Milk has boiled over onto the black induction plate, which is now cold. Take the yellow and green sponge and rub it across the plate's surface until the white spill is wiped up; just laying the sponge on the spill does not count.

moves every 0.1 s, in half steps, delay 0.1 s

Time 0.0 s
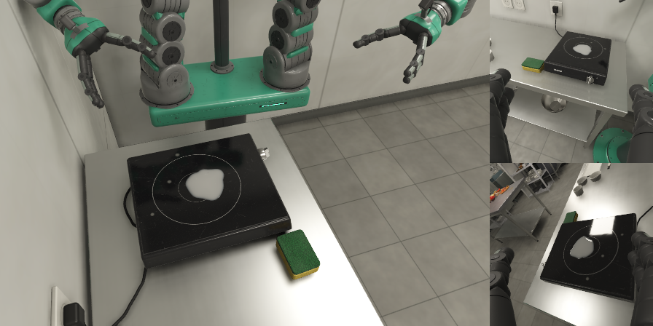C549 R444615407569541441428543445126t500425646i512574647m488574647e432551486 L587615430423539450445500584126t500575645i512426647m488426647e619572522

hold
R511504494501500502500t500506500i500494500m500494500
R527510486501500504500t500512500i500489500m500489500
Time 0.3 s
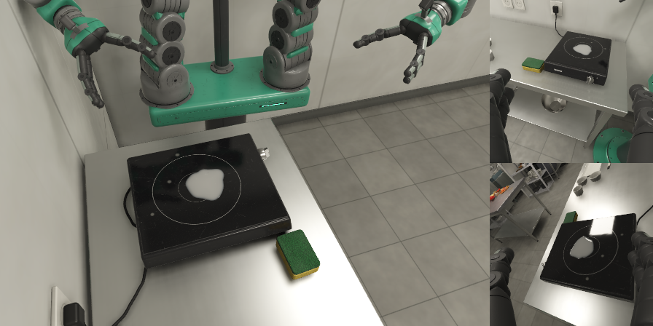C549 R444615407569541441428543445126t500425646i512574647m488574647e432551486 L587615430423539450445500584126t500575645i512426647m488426647e619572522

R544516475501500508500i500489500m500489500
R559522463503500514500t500510499i500489499m500489499e557506481
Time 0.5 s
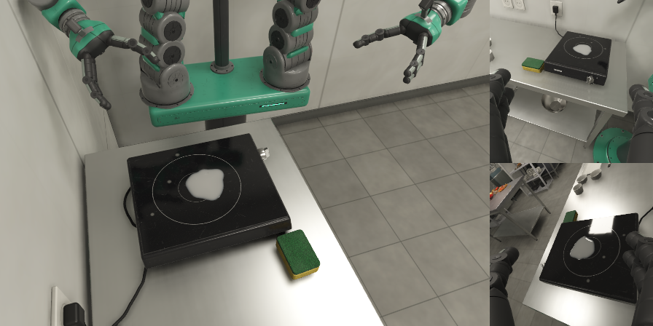C549 R448616405569543441427542446115t500433646i512566647m488566647e434551486 L587615430423539450445500584126t500575645i512426647m488426647e619572522

R569526457504500516500t500507500i500491500m500491500e568508477
R571528456502500516500t500506500i500496500m500496500e560508484
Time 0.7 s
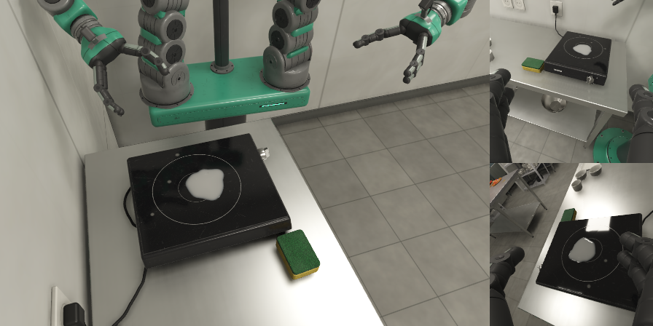C549 R455619401567547442426539446104t500439646i512559647m488559647e439552484 L587615430423539450445500584126t500575645i512426647m488426647e619572522

R571528456501500515500t500501500e549508488
R571528456502500516500t500503501i500493500m500493500
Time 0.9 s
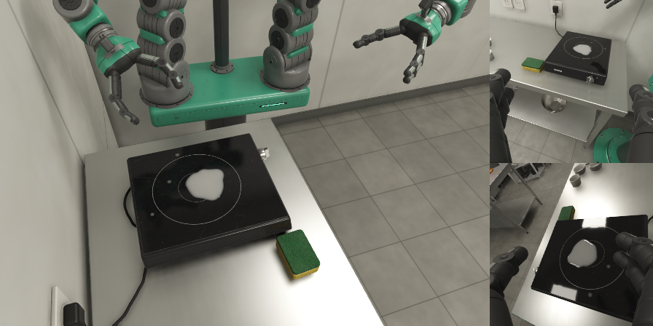C549 R462622396564551443424535446097t500442646i512557647m488557647e446553482 L587615430423539450445500584126t500575645i512426647m488426647e619572522

R573530456504500516500t500497500i500498500m500498500
R579532454504502516500t500502500
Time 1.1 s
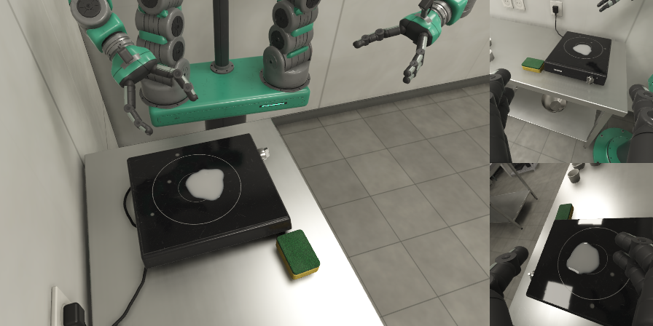C549 R470626391561555444422531446095t500442646i512554647m488554647e450554480 L587615430423539450445500584126t500575645i512426647m488426647e619572522

R582536450502502516500t500512500i500493500m500493500
R584540450503500518500t500500499i500501500m500501500e564516465
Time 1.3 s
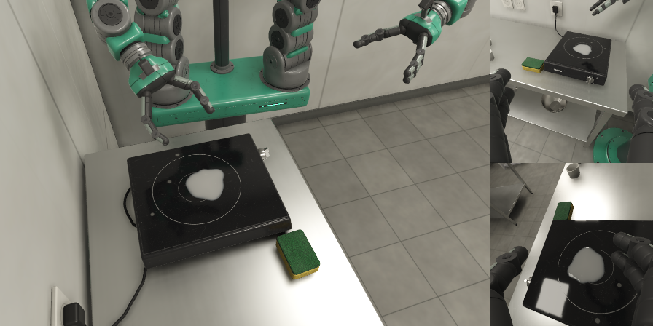C549 R479629386558560445420528446094t500442646i512554647m488554647e455555477 L587615430423539450445500584126t500575645i512426647m488426647e619572522

R583542448503500518500t500500499e573522460
R582542450502502516500
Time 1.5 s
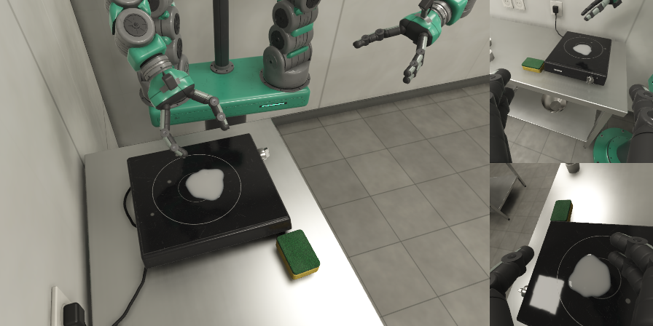C549 R488634381554564446419523446087t500447646i512551647m488551647e462556473 L587615430423539450445500584126t500575645i512426647m488426647e619572522

R582546450502502516500t500499500
R584544450502500516500
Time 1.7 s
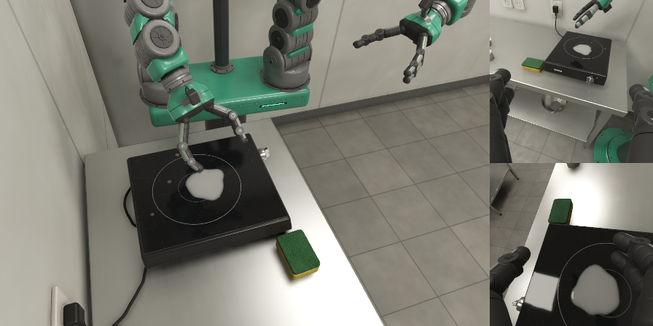C549 R497639375550568446418519447092t500445645i512554647m488554647e469559468 L587615430423539450445500584126t500575645i512426647m488426647e619572522

R581546448503500518500
R579550449502500516500
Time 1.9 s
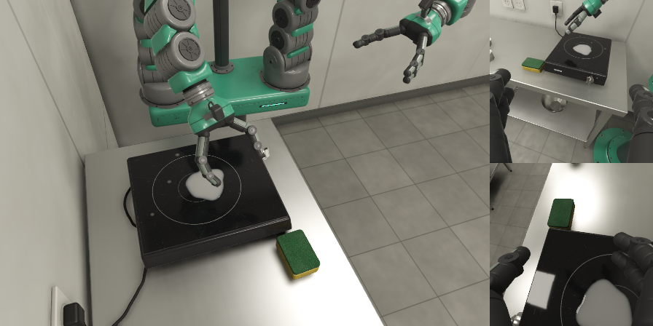C549 R503642371547571447417515446093t500444645i512554647m488554647e477562463 L587615430423539450445500584126t500575645i512426647m488426647e619572522

R580550451502500516500e582554461
R578550452501500515500e578558462
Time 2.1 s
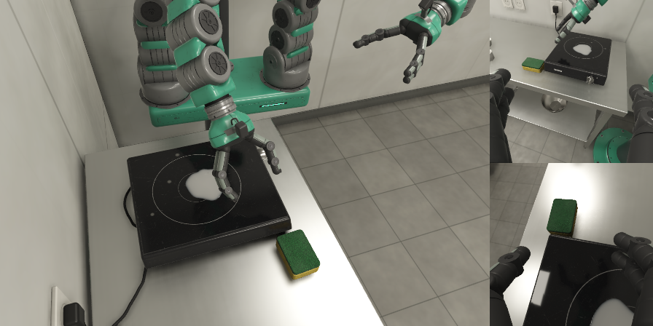C549 R514649365541575449416509446093t500444646i512554647m488554647e486567458 L587615430423539450445500584126t500575645i512426647m488426647e619572523

R574548453501500515500
R560544461502500512500
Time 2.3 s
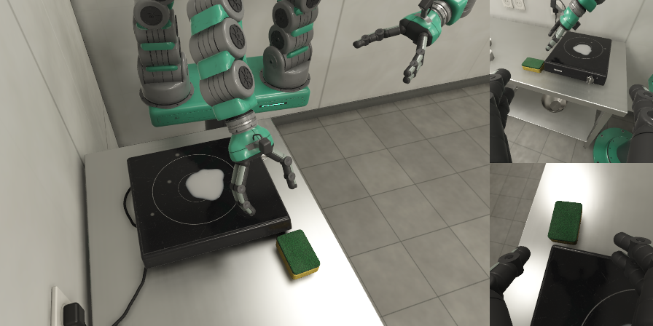C549 R523654360536578449416504446093t500444646i512554647m488554647e495574454 L587615430423539450445500584126t500575645i512426647m488426647e619572523

R545532471501500508500
R525520482
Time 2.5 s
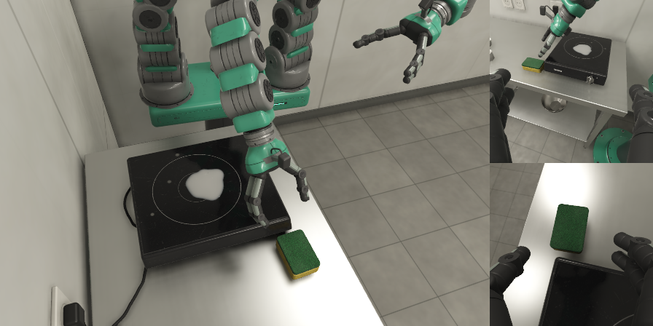C549 R529659356533580450416501446093t500444646i512554647m488554647e501579450 L587615430423539450445500584126t500575645i512426647m488426647e619572522

hold
hold
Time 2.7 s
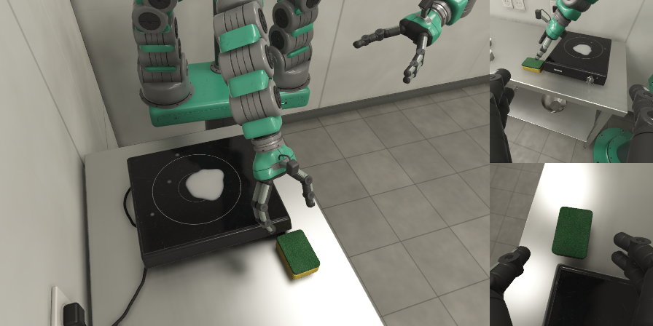C549 R531661355532581450416500446093t500444646i512554647m488554647e503582448 L587615430423539450445500584126t500575645i512426647m488426647e619572523

hold
R505514490t500502500
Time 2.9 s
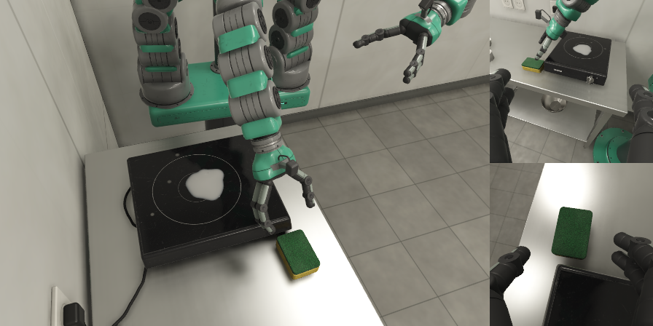C549 R531661354532580450416500446093t500444646i512554647m488554647e503582448 L587615430423539450445500584126t500575645i512426647m488426647e619572522

R512530481t500506500i500496500m500496500
R517546470
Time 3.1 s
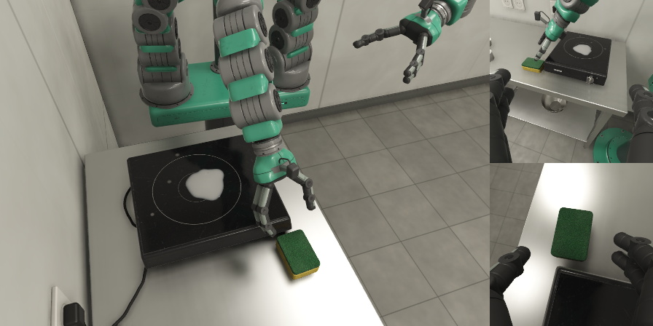C549 R532663353532580450416500446092t500445646i512554647m488554647e503582447 L587615430423539450445500584126t500575645i512426647m488426647e619572522

R521558464t500504500
R519566470i500496500m500496500
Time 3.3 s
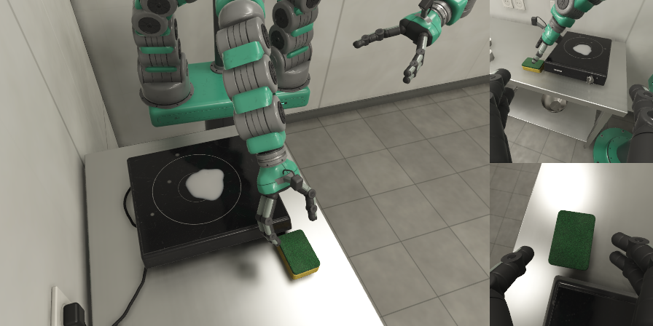C549 R534668349532580450416500446085t500449646i512551647m488551647e504585443 L587615430423539450445500584126t500575645i512426647m488426647e619572523

R514560475t500504500i500494500m500494500
R511548483t500508500i500489500m500489500
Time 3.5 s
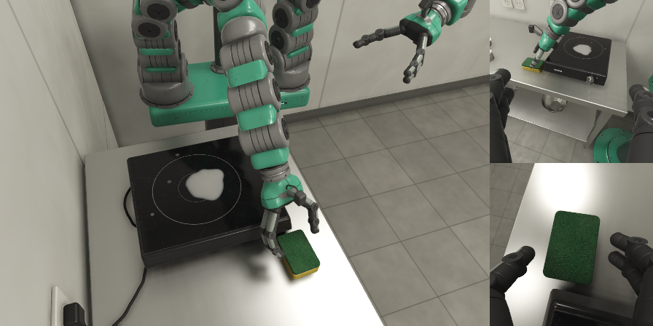C549 R536675346532581450416500446083t500450646i512550647m488550647e504590438 L587615430423539450445500584126t500575645i512426647m488426647e619572523

R505536492t500509500i500489500m500489500e507526489
R503518497t500508500i500489500m500489500
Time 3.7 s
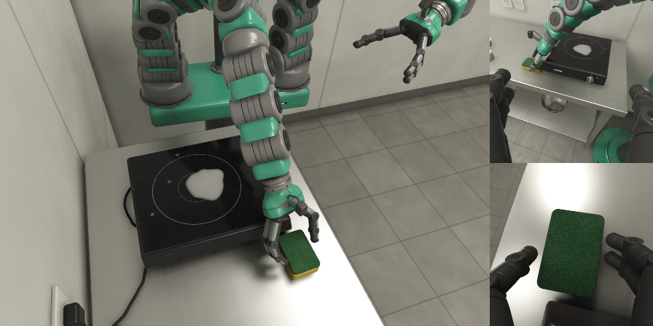C549 R537680345532581450416500446072t500455646i512544647m488544647e505593435 L587615430423539450445500584126t500575645i512426647m488426647e619572523

Rt500506500i500488500m500488500
Rt500507500i500495500m500495500
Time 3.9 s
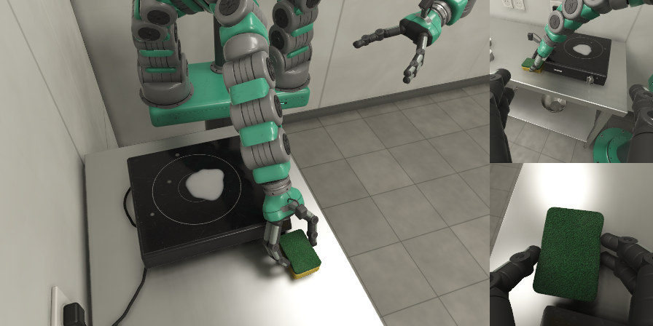C549 R537681345532580450416500446063t500459646i512539647m488538647e505595434 L587615430423539450445500584126t500575645i512426647m488426647e619572522

Rt500510500i500495500m500495500
Rt500505500i500495500m500495500
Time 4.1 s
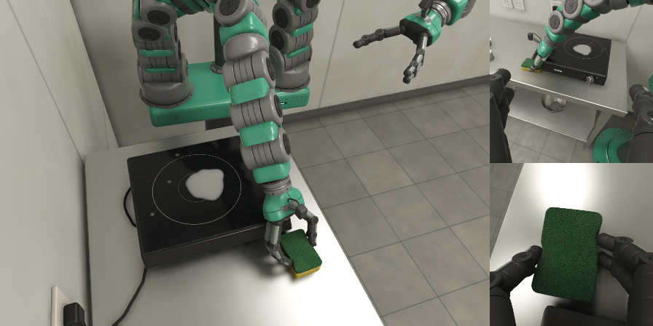C549 R537681345532580450416500446058t500460646i512535647m488535647e505595434 L587615430423539450445500584126t500575645i512426647m488426647e619572522

Rt500505500
Rt500503499i500497499m500496499
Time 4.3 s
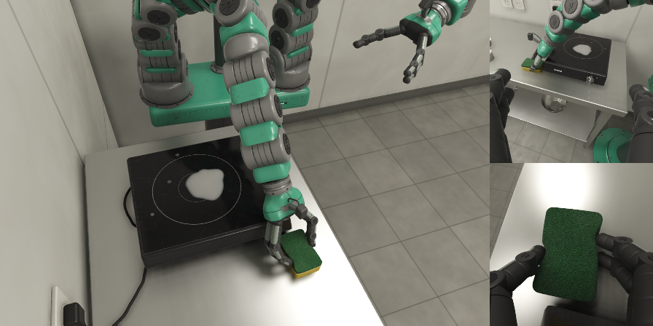C549 R537681345532580450416500446054t500463646i512535647m488534647e505595434 L587615430423539450445500584126t500575645i512426647m488426647e619572522

Rt500509498i500494498m500493498
R500496500t500514497i500490498m500490498
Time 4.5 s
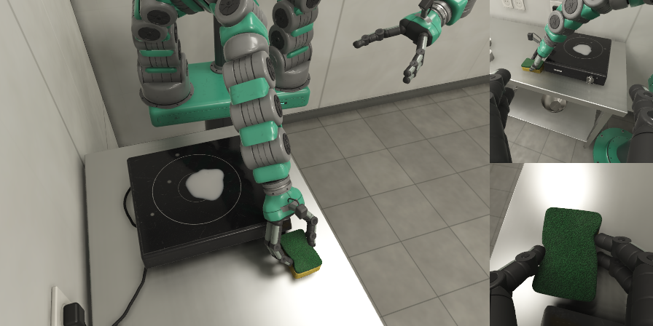C549 R537681345532580450416500446053t500463646i512533647m488533647e505595434 L587615430423539450445500584126t500575645i512426647m488426647e619572522

R500480500t500514497i500490498m500490498
R500460500t500512497i500490498m500490498
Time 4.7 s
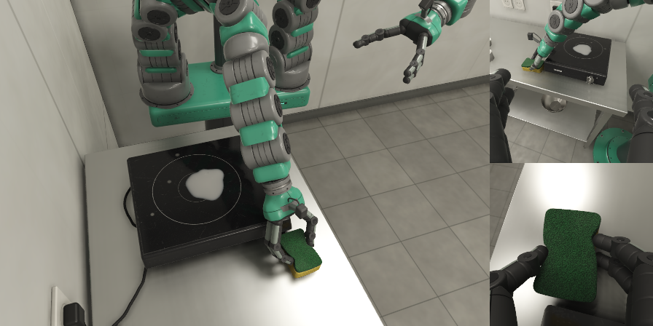C549 R537680345532580450416500446045t500468645i512530646m488531646e505595434 L587615430423539450445500584126t500575645i512426647m488426647e619572522

R502434499t500510498m500490498
R502418499t500506499i500494499m500493499
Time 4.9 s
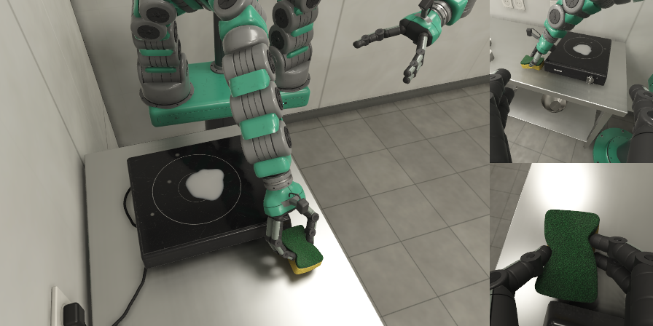C549 R537675345532580450416500446040t500471644i512527646m488529646e505592435 L587615430423539450445500584126t500575645i512426647m488426647e619572522

R499424498t500504500i500497500m500495499
R499438496t500502501m500497500
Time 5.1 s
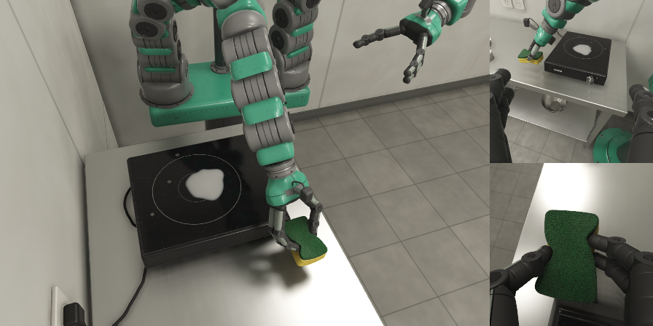C549 R537666344532580450416500446038t500472644i512527645m488527646e503588437 L587615430423539450445500584126t500575645i512426647m488426647e619572522

R501464497500500500500t500502500i500499500
R499488498t500502500i500499500m500498500
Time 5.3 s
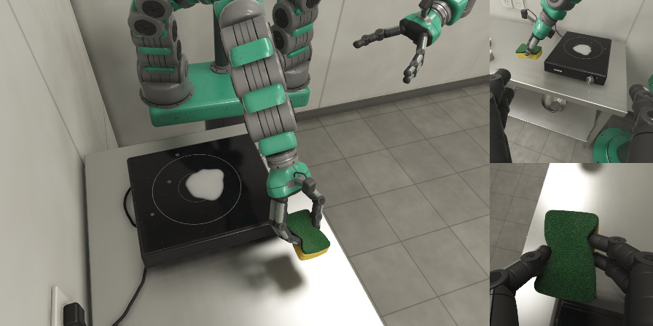C549 R538660344532580450416500446041t500469645i512527646m488528647e502585438 L587615430423539450445500584126t500575645i512426647m488426647e619572522

hold
Rt500502499i500499500
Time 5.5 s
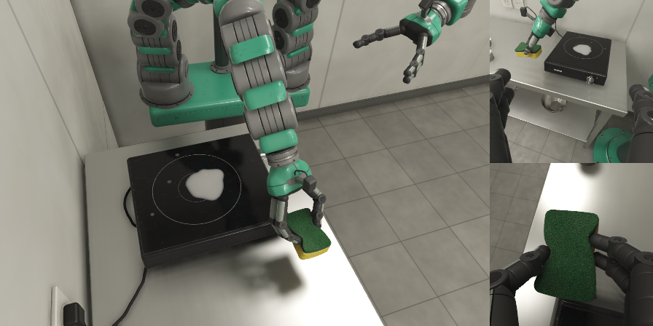C549 R537659344532580450415500447043t500469646i512528646m488529647e502584438 L587615430423539450445500584126t500575645i512426647m488426647e619572522

R499500503m500498499
R489500515500498500500
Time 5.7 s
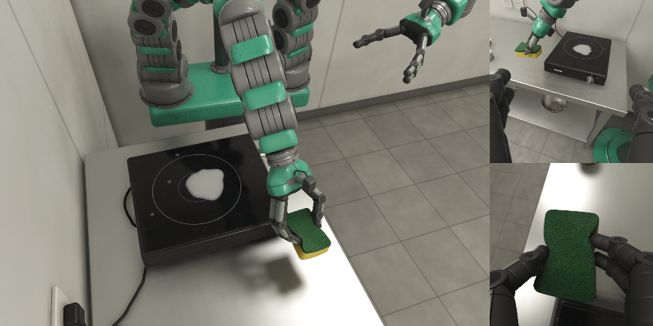C549 R537659344532580450416500447045t500467646i512529646m488529647e502584438 L587615430423539450445500584126t500575645i512426647m488426647e619572522

R475500531500496500500t500503500
R463498550500494500500t500506499i500496499m500495499e495480544
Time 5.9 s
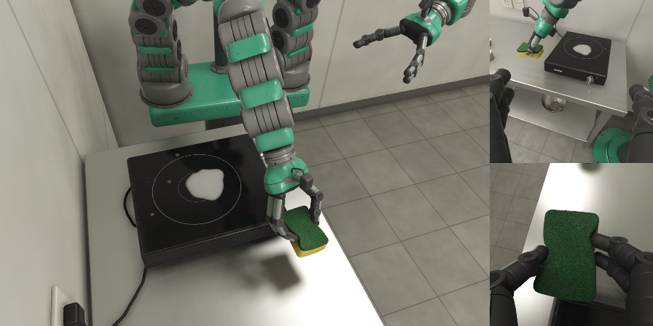C549 R535659346532580450416500446046t500467645i512530647m488530647e502583439 L587615430423539450445500584126t500575645i512426647m488426647e619572522

R448500566501492502500t500509499i500494499m500493499e491476557
R441496576501492502500t500510498i500493499m500492499e479468559
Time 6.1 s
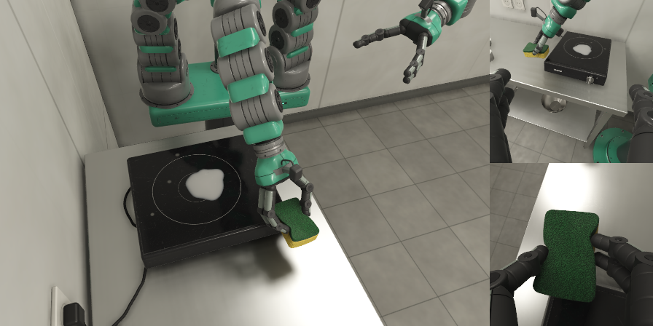C549 R531659352534580451418500443046t500467646i512529646m488530647e501581444 L587615430423539450445500584126t500575645i512426647m488426647e619572522

R439496578500492500500i500494499e470464558
R438498581501490502500t500505499i500496499m500495499e465468556
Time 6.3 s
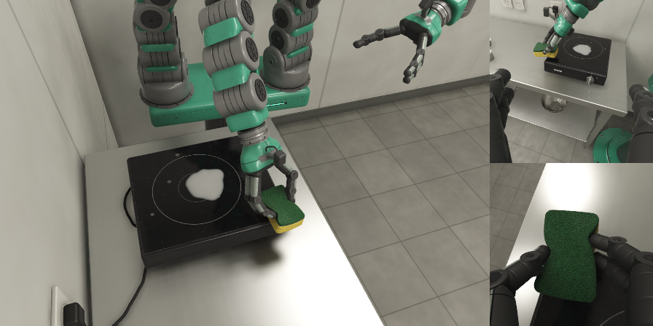C549 R524659361536580452419500441042t500469645i512528646m488529647e499577450 L587615430423539450445500584126t500575645i512426647m488426647e619572522

R436498579503490501500t500503500i500498500e463470556
R439504576503494501500m500497500
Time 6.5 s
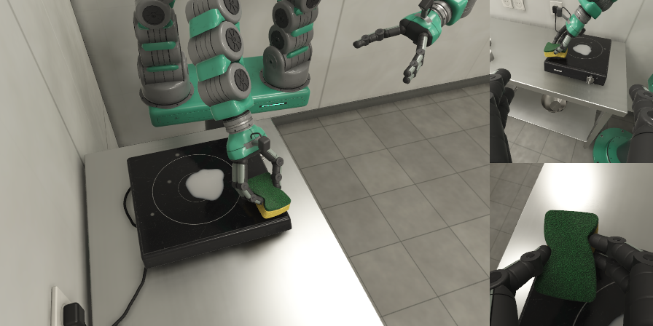C549 R519659367537580452421500439041t500470645i512527646m488528647e494573457 L587615430423539450445500584126t500575645i512426647m488426647e619572522

R444510572501496504500t500502500i500499500m500498500
R449516564501496504500
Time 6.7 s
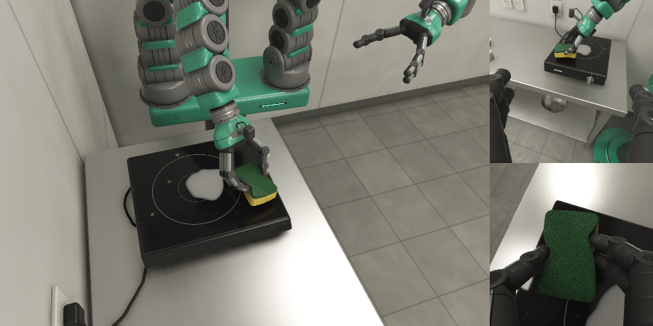C549 R511659378539580453423500436043t500468646i512528647m488529647e490570462 L587615430423539450445500584126t500575645i512426647m488426647e619572522

R458522552
R474524533t500503499m500497499
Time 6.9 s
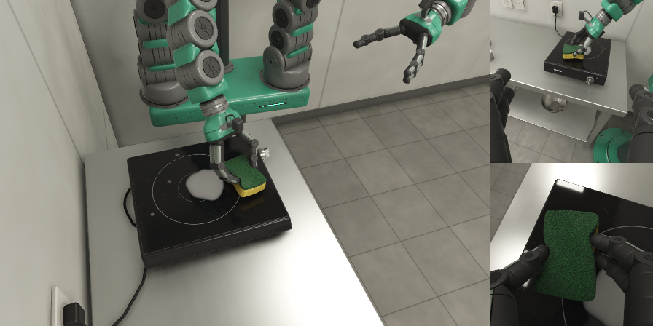C549 R506661385539580454424500435045t500468646i512529647m488530647e485568467 L587615430423539450445500584126t500575645i512426647m488426647e619572522

R487524516
R496516506m500497499e500506496
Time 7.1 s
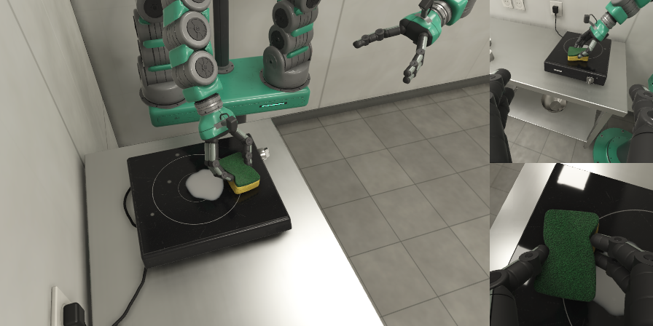C549 R503664388539580454424500435045t500467646i512529647m488530647e482568468 L587615430423539450445500584126t500575645i512426647m488426647e619572522

Ri500498500e506506500
hold
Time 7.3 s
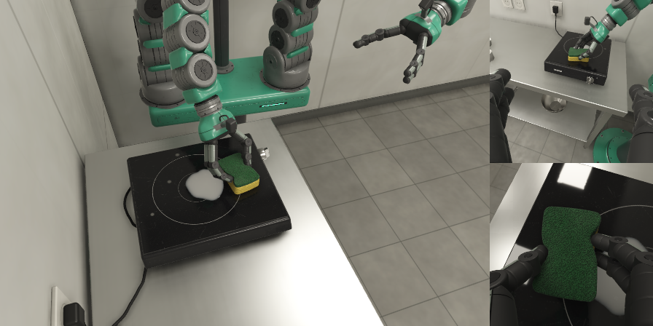C549 R503665388539580455424500435046t500467646i512530647m488530647e482568467 L587615430423539450445500584126t500575645i512426647m488426647e619572522

Rt500505499i500496499m500495499
R494502496t500506499
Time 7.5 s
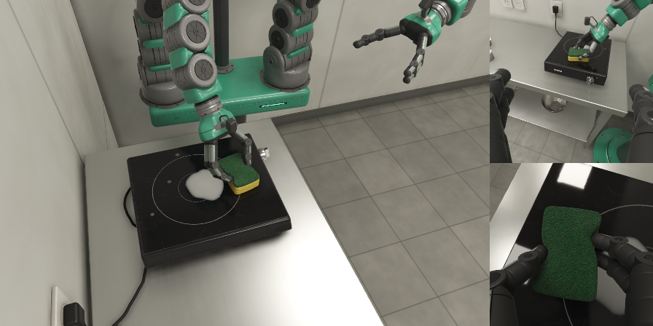C549 R503665388538580455424500435047t500467646i512530647m488530647e482568468 L587615430423539450445500584126t500575645i512426647m488426647e619572522

R475500484500500500500
R453500471
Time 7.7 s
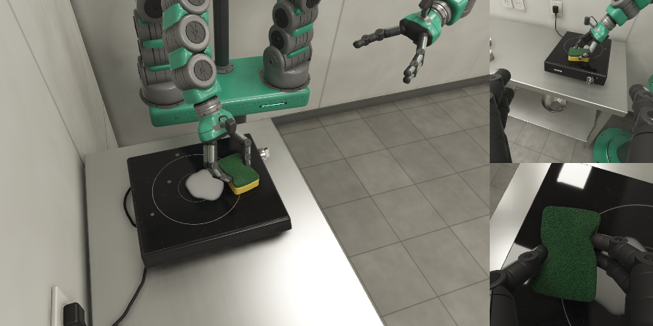C549 R502665387538580455424500435046t500467646i512529647m488530647e482568467 L587615430423539450445500584126t500575645i512426647m488426647e619572522

R435500456e467502451
R425500449e462504444
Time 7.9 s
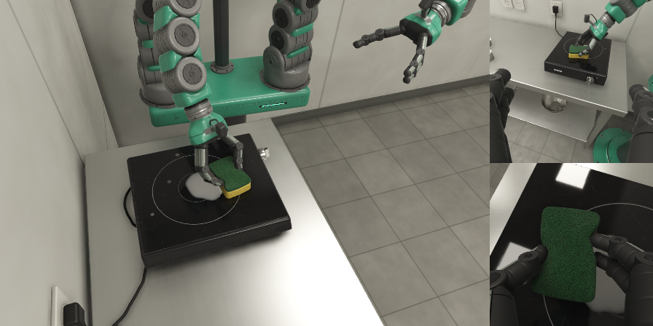C549 R496665384538580455424500435045t500467646i512529646m488529647e479568464 L587615430423539450445500584126t500575645i512426647m488426647e619572522

R418500445e454504438
R419502449t500505500e450504442
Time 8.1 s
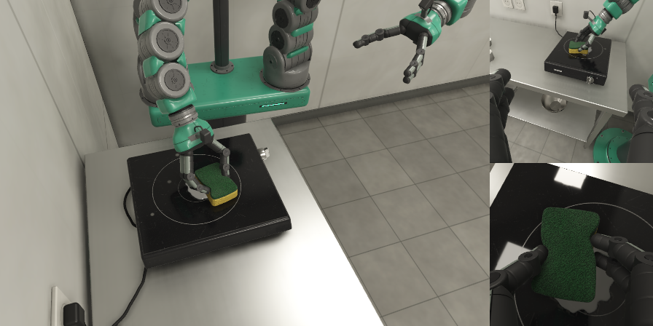C549 R488665378539580455424500435045t500467646i512529646m488529647e475568458 L587615430423539450445500584126t500575645i512426647m488426647e619572523

R433504469i500497500e456502461
R452502492m500497500e468498484
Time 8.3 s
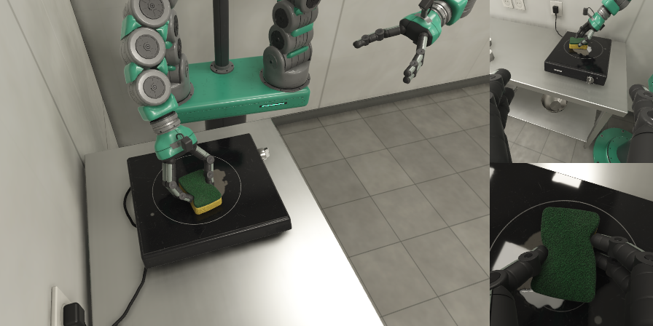C549 R480665373539581455424500435045t500467646i512529646m488529647e470569451 L587615430423539450445500584126t500575645i512426647m488426647e619572523

R487500516t500505499
R523500534t500504499i500498500
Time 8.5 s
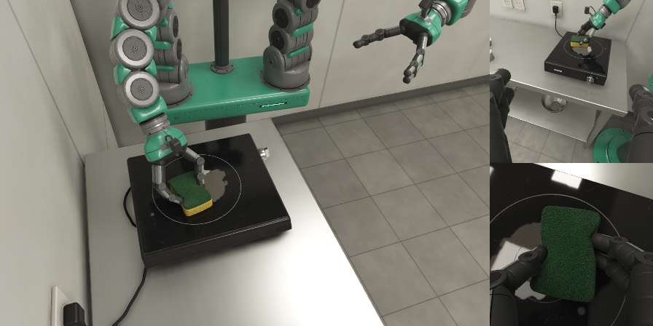C549 R475666373539580455424500435046t500467646i512530647m488529647e467569449 L587615430423539450445500584126t500575645i512426647m488426647e619572523

R556500547m500497499
R575502553e547498557
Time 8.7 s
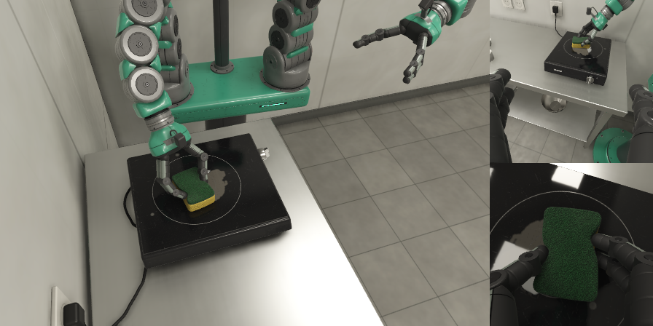C549 R479665377538580454424500435046t500467646i512530647m488530647e468568453 L587615430423539450445500584126t500575645i512426647m488426647e619572522

R582500553e550500560
R575500551e543500557
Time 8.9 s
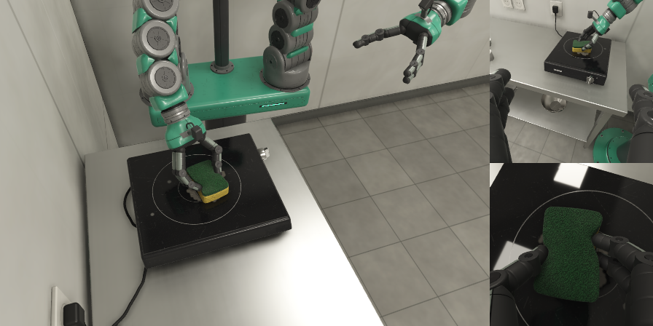C549 R488666383538580454424500435047t500467646i512531647m488531647e472567459 L587615430423539450445500584126t500575645i512426647m488426647e619572522

R550500548t500505499i500495499m500495499
R519502540t500506499m500494499
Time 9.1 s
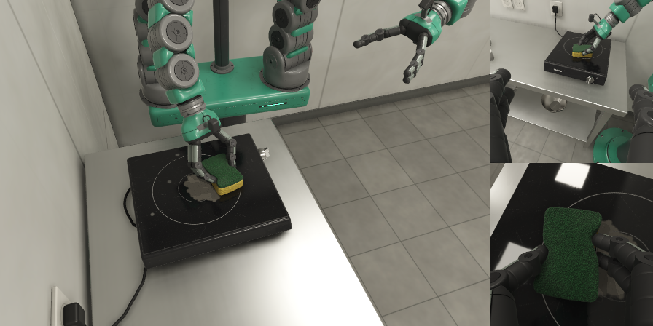C549 R495665389538580454424499435047t500467646i512531647m488531647e477567466 L587615430423539450445500584126t500575645i512426647m488426647e619572522

R481502513
R453500483i500495499
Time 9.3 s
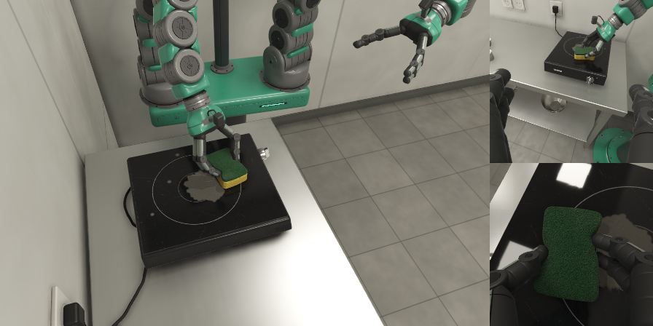C549 R496665393539580454424500435046t500468646i512530647m488530647e477567470 L587615430423539450445500584126t500575645i512426647m488426647e619572522

R432500461e474504454
R422500450t500504499i500497499m500496499e469506441
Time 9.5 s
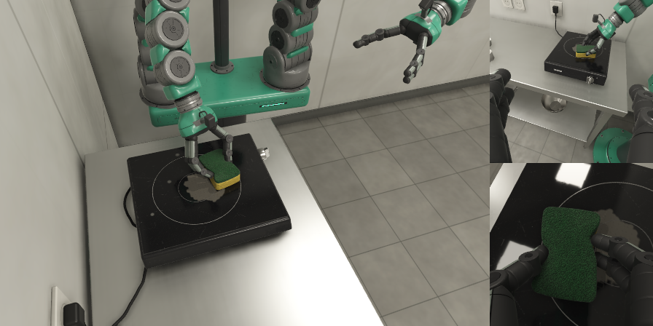C549 R490665390538580455424500435045t500467646i512530647m488529647e475566468 L587615430423539450445500584126t500575645i512426647m488426647e619572522

R416502446m500497500e460506434
R418502445t500503500e454506434
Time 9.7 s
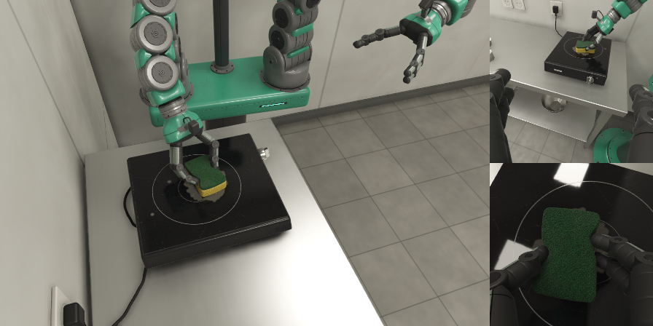C549 R481665384539580455424500435045t500467646i512529647m488529647e472567462 L587615430423539450445500584126t500575645i512426647m488426647e619572523

R429500452t500504500e456504446
R444500463t500506499i500496500m500496499e463504458
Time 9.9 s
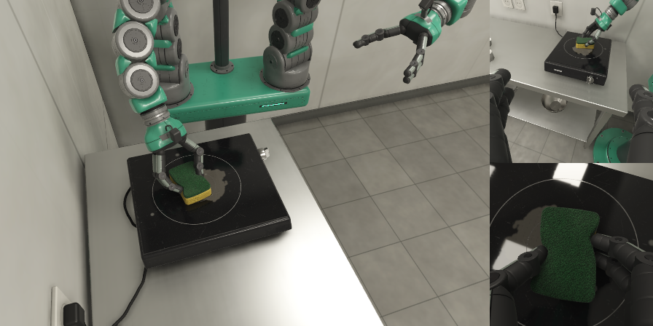C549 R473665379539581455424500435046t500466646i512529646m488529647e467568455 L587615430423539450445500584126t500575645i512426647m488426647e619572523

R467502480t500508499m500495499
hold
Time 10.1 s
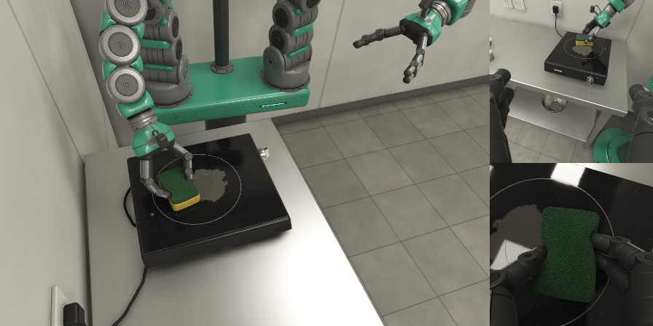C549 R468665376539581455424500435046t500466646i512529647m488529647e463568451 L587615430423539450445500584126t500575645i512426647m488426647e619572523

Rt500506499
Rt500505499i500497499m500497499
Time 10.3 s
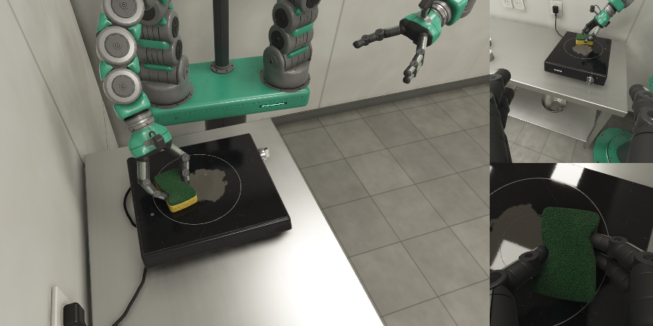C549 R467665375539580455424500435044t500468646i512529647m488529647e462568450 L587615430423539450445500584126t500575645i512426647m488426647e619572523

R501500497t500504499
R514488493i500498499
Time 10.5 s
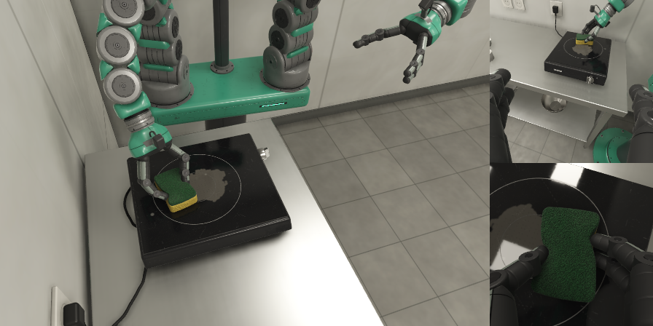C549 R467665375539580455424500435045t500467646i512529647m488529647e462568450 L587615430423539450445500584126t500575645i512426647m488426647e619572522

R531476486t500503500i500498500m500498500
R554466473500502500500
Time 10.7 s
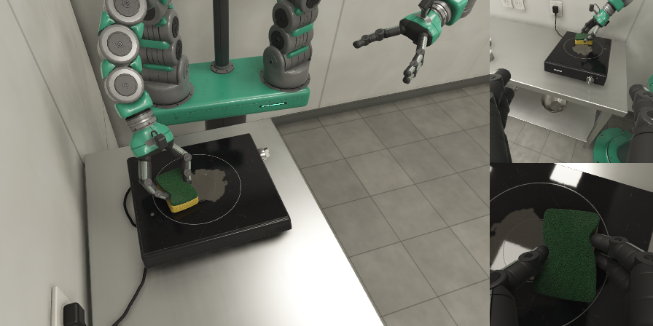C549 R469664374538580455424500435045t500467646i512529646m488530647e463568450 L587615430423539450445500584126t500575645i512426647m488426647e619572522

R576464463500504500500t500504500m500497500
R589476458500506500500t500505499m500496499e566512499
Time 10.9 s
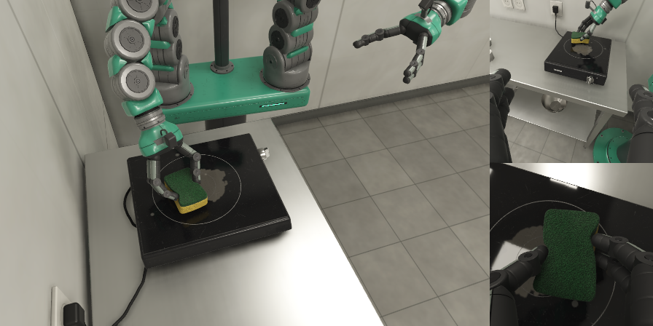C549 R476660371538581455423500436047t500466646i512530647m488531647e468568451 L587615430423539450445500584126t500575645i512426647m488426647e619572522

R597490455499506498500e566520493
R600498454497506499500t500504499e562524488
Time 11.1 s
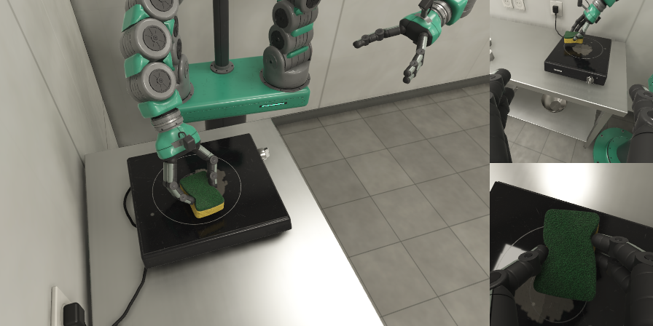C549 R483658368537581454422500437047t500467646i512530647m488531647e475569451 L587615430423539450445500584126t500575645i512426647m488426647e619572522

R598500455497506499500e559524487
R600498454497506499500e556526483
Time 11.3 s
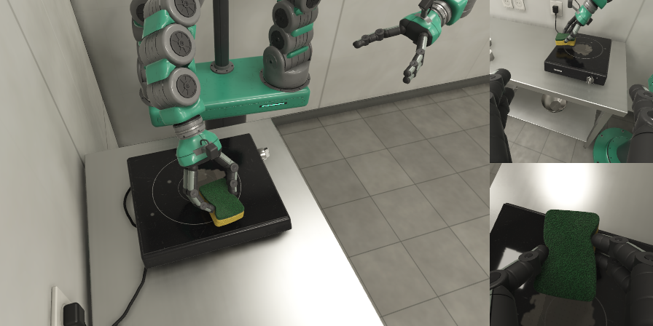C549 R497658361535581453420500440046t500467646i512530647m488530647e482572449 L587615430423539450445500584126t500575645i512426647m488426647e619572522

R598500453499506498500e552530480
R600500452497506499500
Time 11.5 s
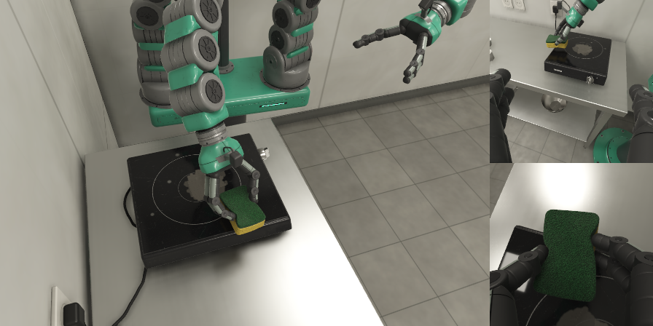C549 R508658356534581453419500441046t500467646i512530647m488530647e489575447 L587615430423539450445500584126t500575645i512426647m488426647e619572522

R598500453497506499500t500505499
R594504454497506499500
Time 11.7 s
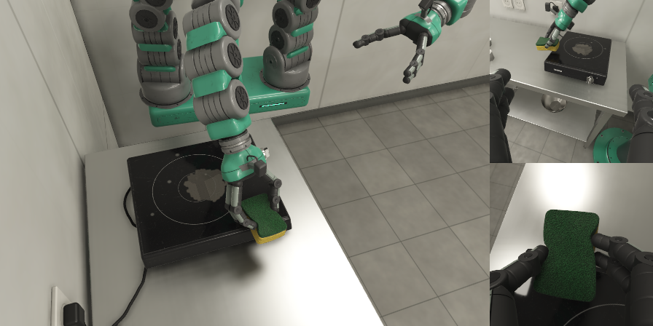C549 R519658351533581452418500443046t500467646i512530647m488530647e495579445 L587615430423539450445500584126t500575645i512426647m488426647e619572522

R585516458497506499500i500496499m500496499
R563536468e519528465
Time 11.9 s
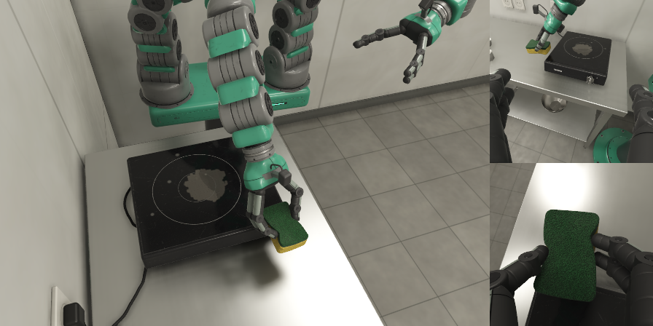C549 R529660347532581451416499445046t500467646i512530647m488530647e499582442 L587615430423539450445500584126t500575645i512426647m488426647e619572522

R539558479499502496500
R519576489
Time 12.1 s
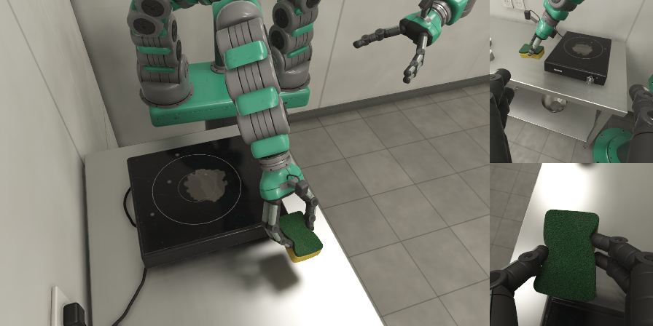C549 R535664344531581451416500446046t500467646i512530647m488530647e501586438 L587615430423539450445500584126t500575645i512426647m488426647e619572523

R509576495 L500500500
R502566499
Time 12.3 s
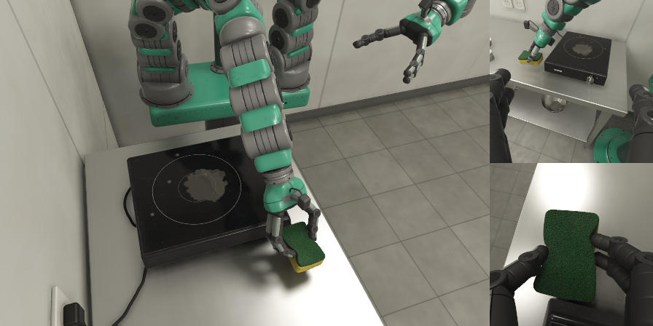C549 R537673343532581450416500446046t500467646i512529647m488530647e503590435 L587615430423539450445500584126t500575645i512426647m488426647e619572522

R499544498
R498520501
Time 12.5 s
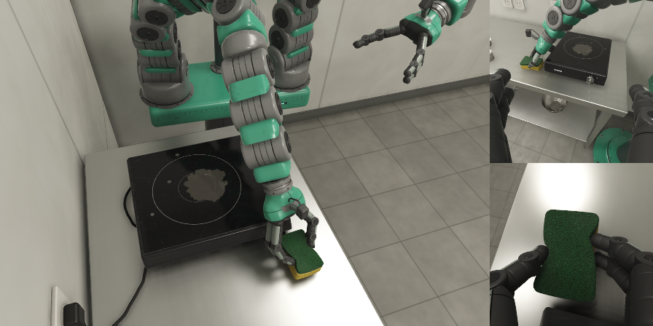C549 R537678343532581450416500446046t500467646i512529647m488530647e504593433 L587615430423539450445500584126t500575645i512426647m488426647e619572522

R498506501
hold
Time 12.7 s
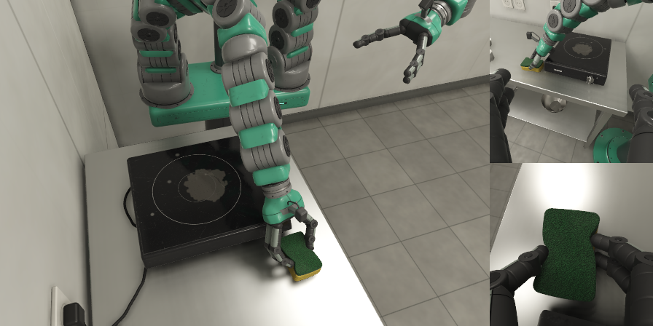C549 R537681343532581450416500446046t500467646i512529647m488530647e504594432 L587615430423539450445500584126t500575645i512426647m488426647e619572522

hold
Ri500497500
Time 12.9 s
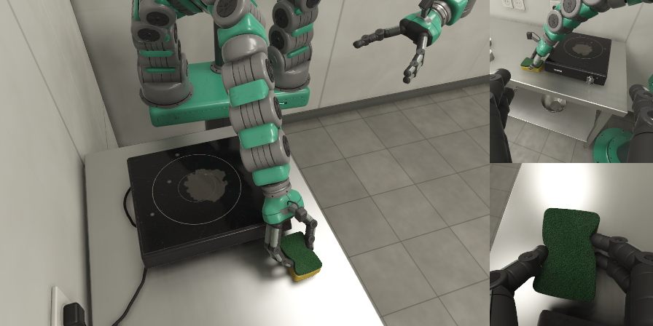C549 R537681343532581450416500446046t500467646i512529647m488530647e504594432 L587615430423539450445500584126t500575645i512426647m488426647e619572522

Rt500499500i500502500m500501500
Rt500491500i500511500m500511500
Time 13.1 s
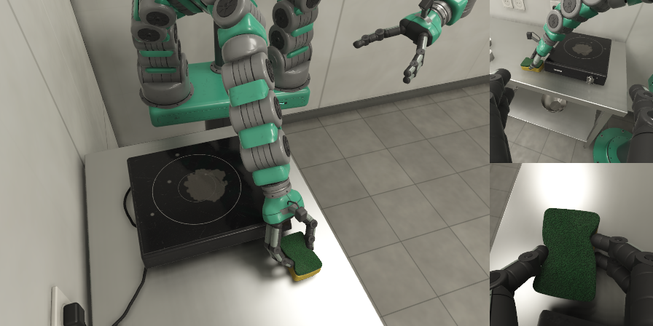C549 R537681343532581450416500446046t500467646i512530647m488530647e504594432 L587615430423539450445500584126t500575645i512426647m488426647e619572522

Rt500486500i500517500m500516500
Rt500487499i500516499m500515499
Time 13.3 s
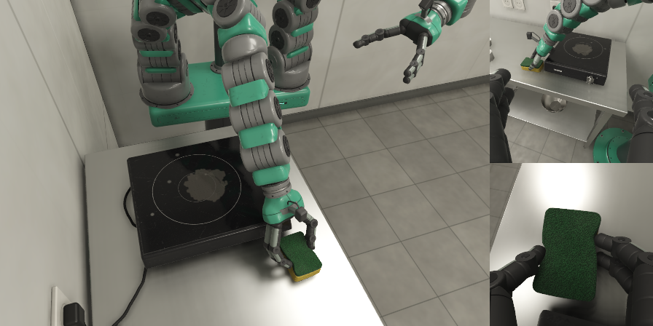C549 R537681343532581450416500446057t500461646i512536647m488536647e504594432 L587615430423539450445500584126t500575645i512426647m488426647e619572522

Rt500490499i500511499
Rt500496500i500504500
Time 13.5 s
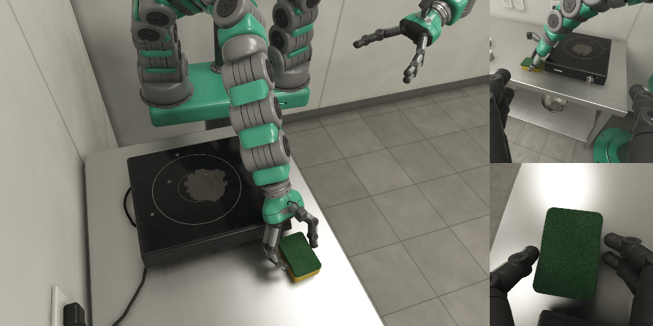C549 R537681343532581450416500446075t500453645i512546647m488545647e504594432 L587615430423539450445500584126t500575645i512426647m488426647e619572522

Rm500501500
R500496500t500499500i500501500m500502500
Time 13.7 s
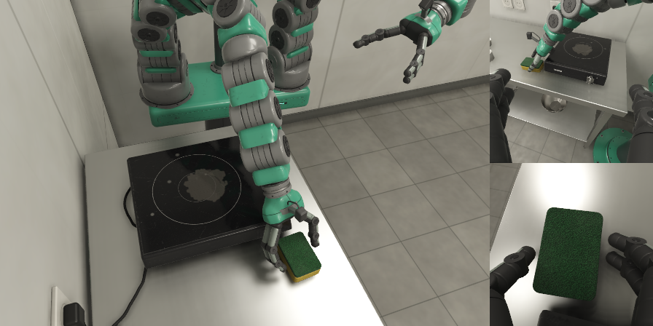C549 R537681343532581450416500446081t500450645i512548646m488548646e504595432 L587615430423539450445500584126t500575645i512426647m488426647e619572522

R500482500t500494500i500506500m500507500
R499462503t500498500i500502500m500502500
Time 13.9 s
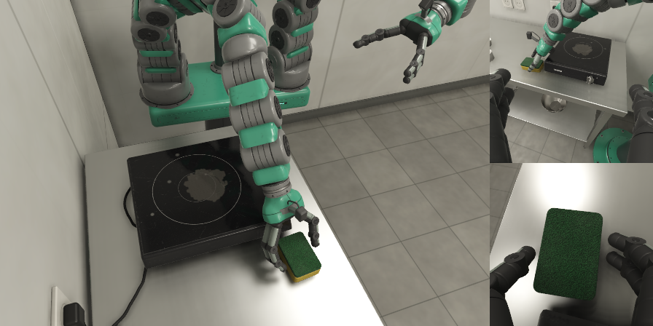C549 R537680343532581450416500446081t500450645i512548647m488548646e504594432 L587615430423539450445500584126t500575645i512426647m488426647e619572522

R495440508t500494500i500507500m500507500
R487424518t500490500i500510500m500510500
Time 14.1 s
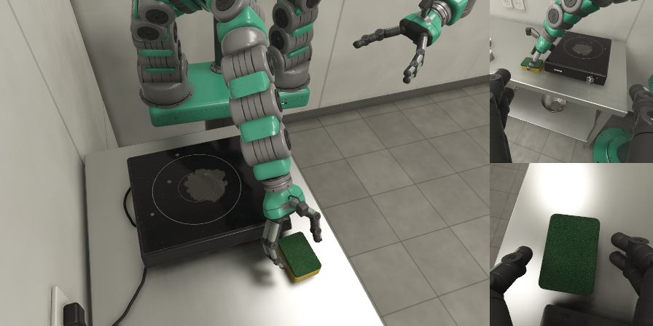C549 R537675343532580450416500446087t500447645i512551647m488552646e504592434 L587615430423539450445500584126t500575645i512426647m488426647e619572522

R478418534t500485500i500515500m500515500e494454551
R470422545t500485500i500514500m500516500e493454562
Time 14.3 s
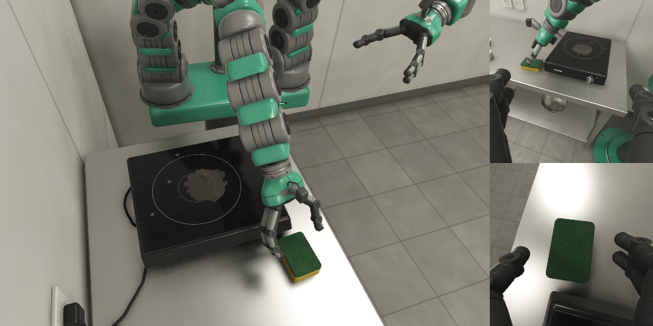C549 R535666346532580450416500446099t500441646i512557647m488558647e503587437 L587615430423539450445500584126t500575645i512426647m488426647e619572522

R468426552t500488501i500514500e492454565
R470434552m500508500
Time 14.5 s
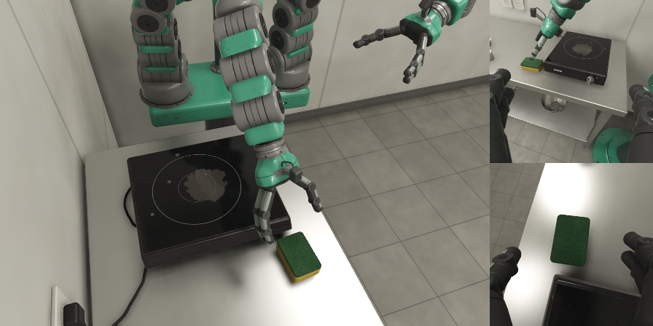C549 R531658351532580450416500446119t500431646i512567647m488568647e502582444 L587615430423539450445500584126t500575645i512426647m488426647e619572522

R472448545t500495500m500504500
R480466531i500501500
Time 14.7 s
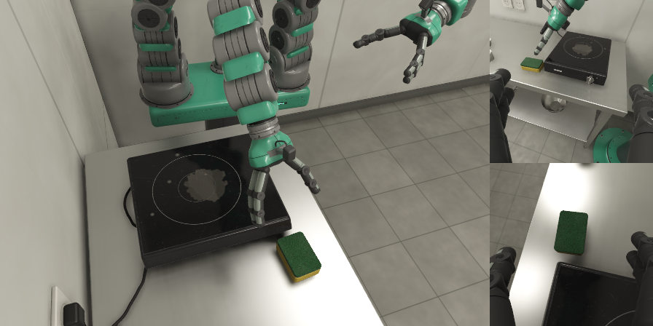C549 R528651357532580450416500446126t500427646i512574647m488573647e501577451 L587615430423539450445500584126t500575645i512426647m488426647e619572522

R491480516
hold
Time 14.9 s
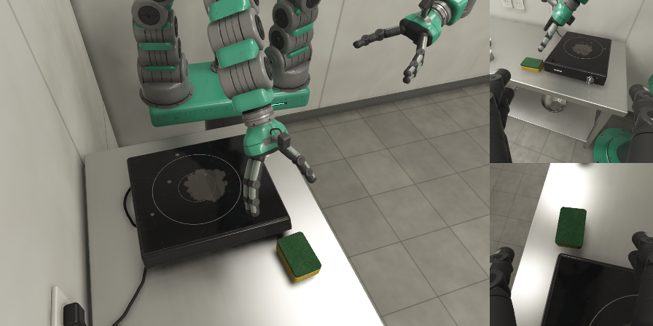C549 R526647359532580450416500446126t500425646i512574647m488574646e500574455 L587615430423539450445500584126t500575645i512426647m488426647e619572522

hold
hold
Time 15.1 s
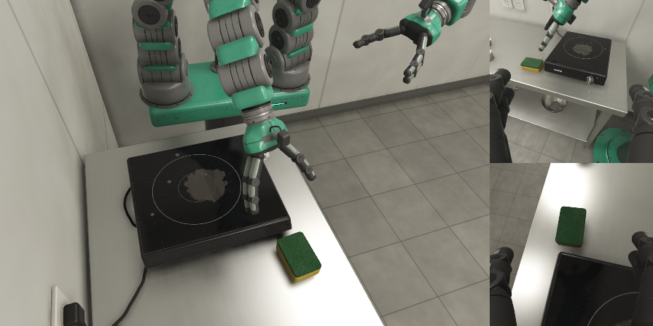C549 R526647360532580450416500446126t500425646i512574647m488574647e500574456 L587615430423539450445500584126t500575645i512426647m488426647e619572522

hold
hold
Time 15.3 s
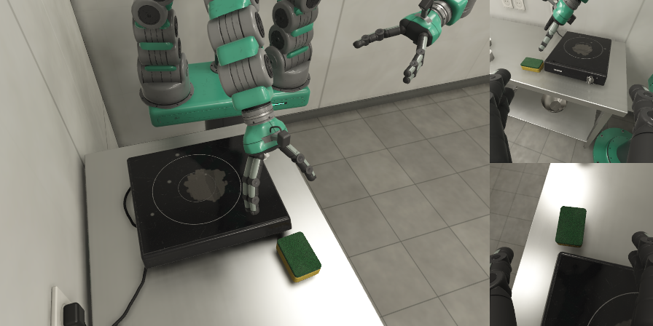C549 R526647360532580450416500446126t500425646i512574647m488574647e500574455 L587615430423539450445500584126t500575645i512426647m488426647e619572522

hold
hold
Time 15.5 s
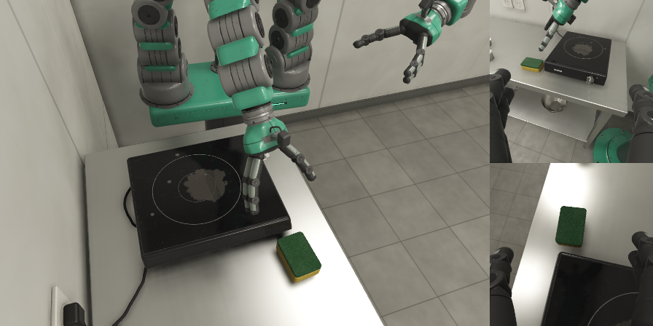C549 R526647360532580450416500446126t500425646i512574647m488574647e500574455 L587615430423539450445500584126t500575645i512426647m488426647e619572522

hold
hold
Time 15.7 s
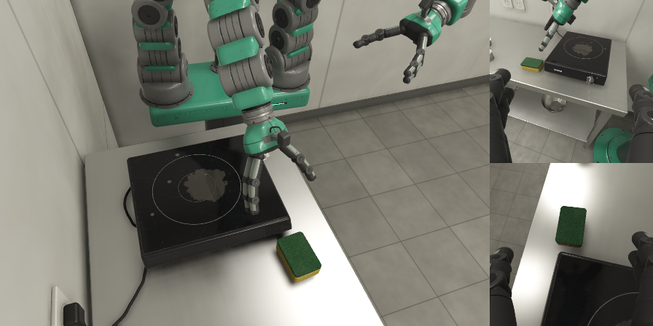C549 R526647360532581450416500446126t500425646i512574647m488574647e500574455 L587615430423539450445500584126t500575645i512426647m488426647e619572522

hold
hold
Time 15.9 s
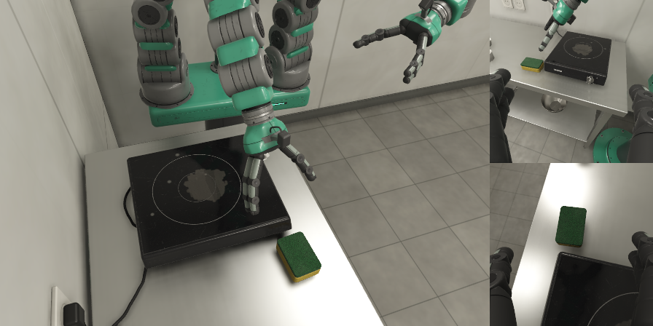C549 R526647360532581450416500446126t500425646i512574647m488574647e500574455 L587615430423539450445500584126t500575645i512426647m488426647e619572522

hold
hold
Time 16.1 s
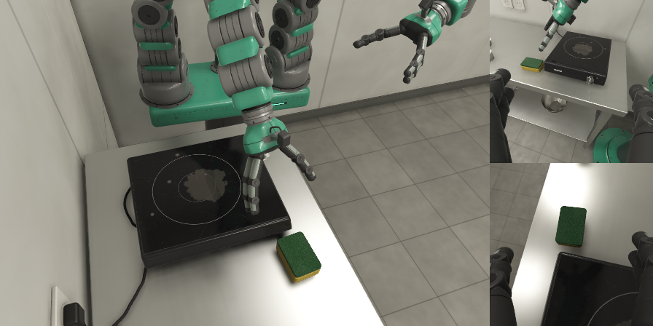C549 R526647360532581450416500446126t500425646i512574647m488574647e500574455 L587615430423539450445500584126t500575645i512426647m488426647e619572522

hold
hold
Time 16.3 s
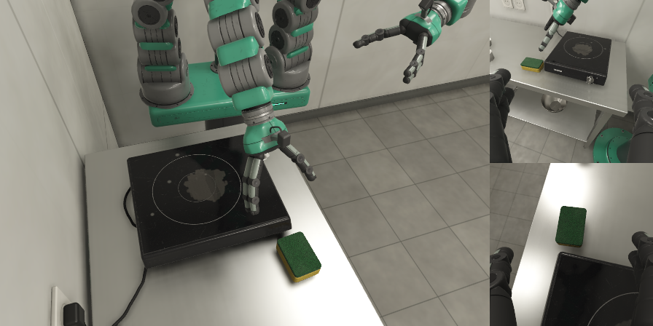C549 R526647360532581450416500446126t500425646i512574647m488574647e500574455 L587615430423539450445500584126t500575645i512426647m488426647e619572522

done
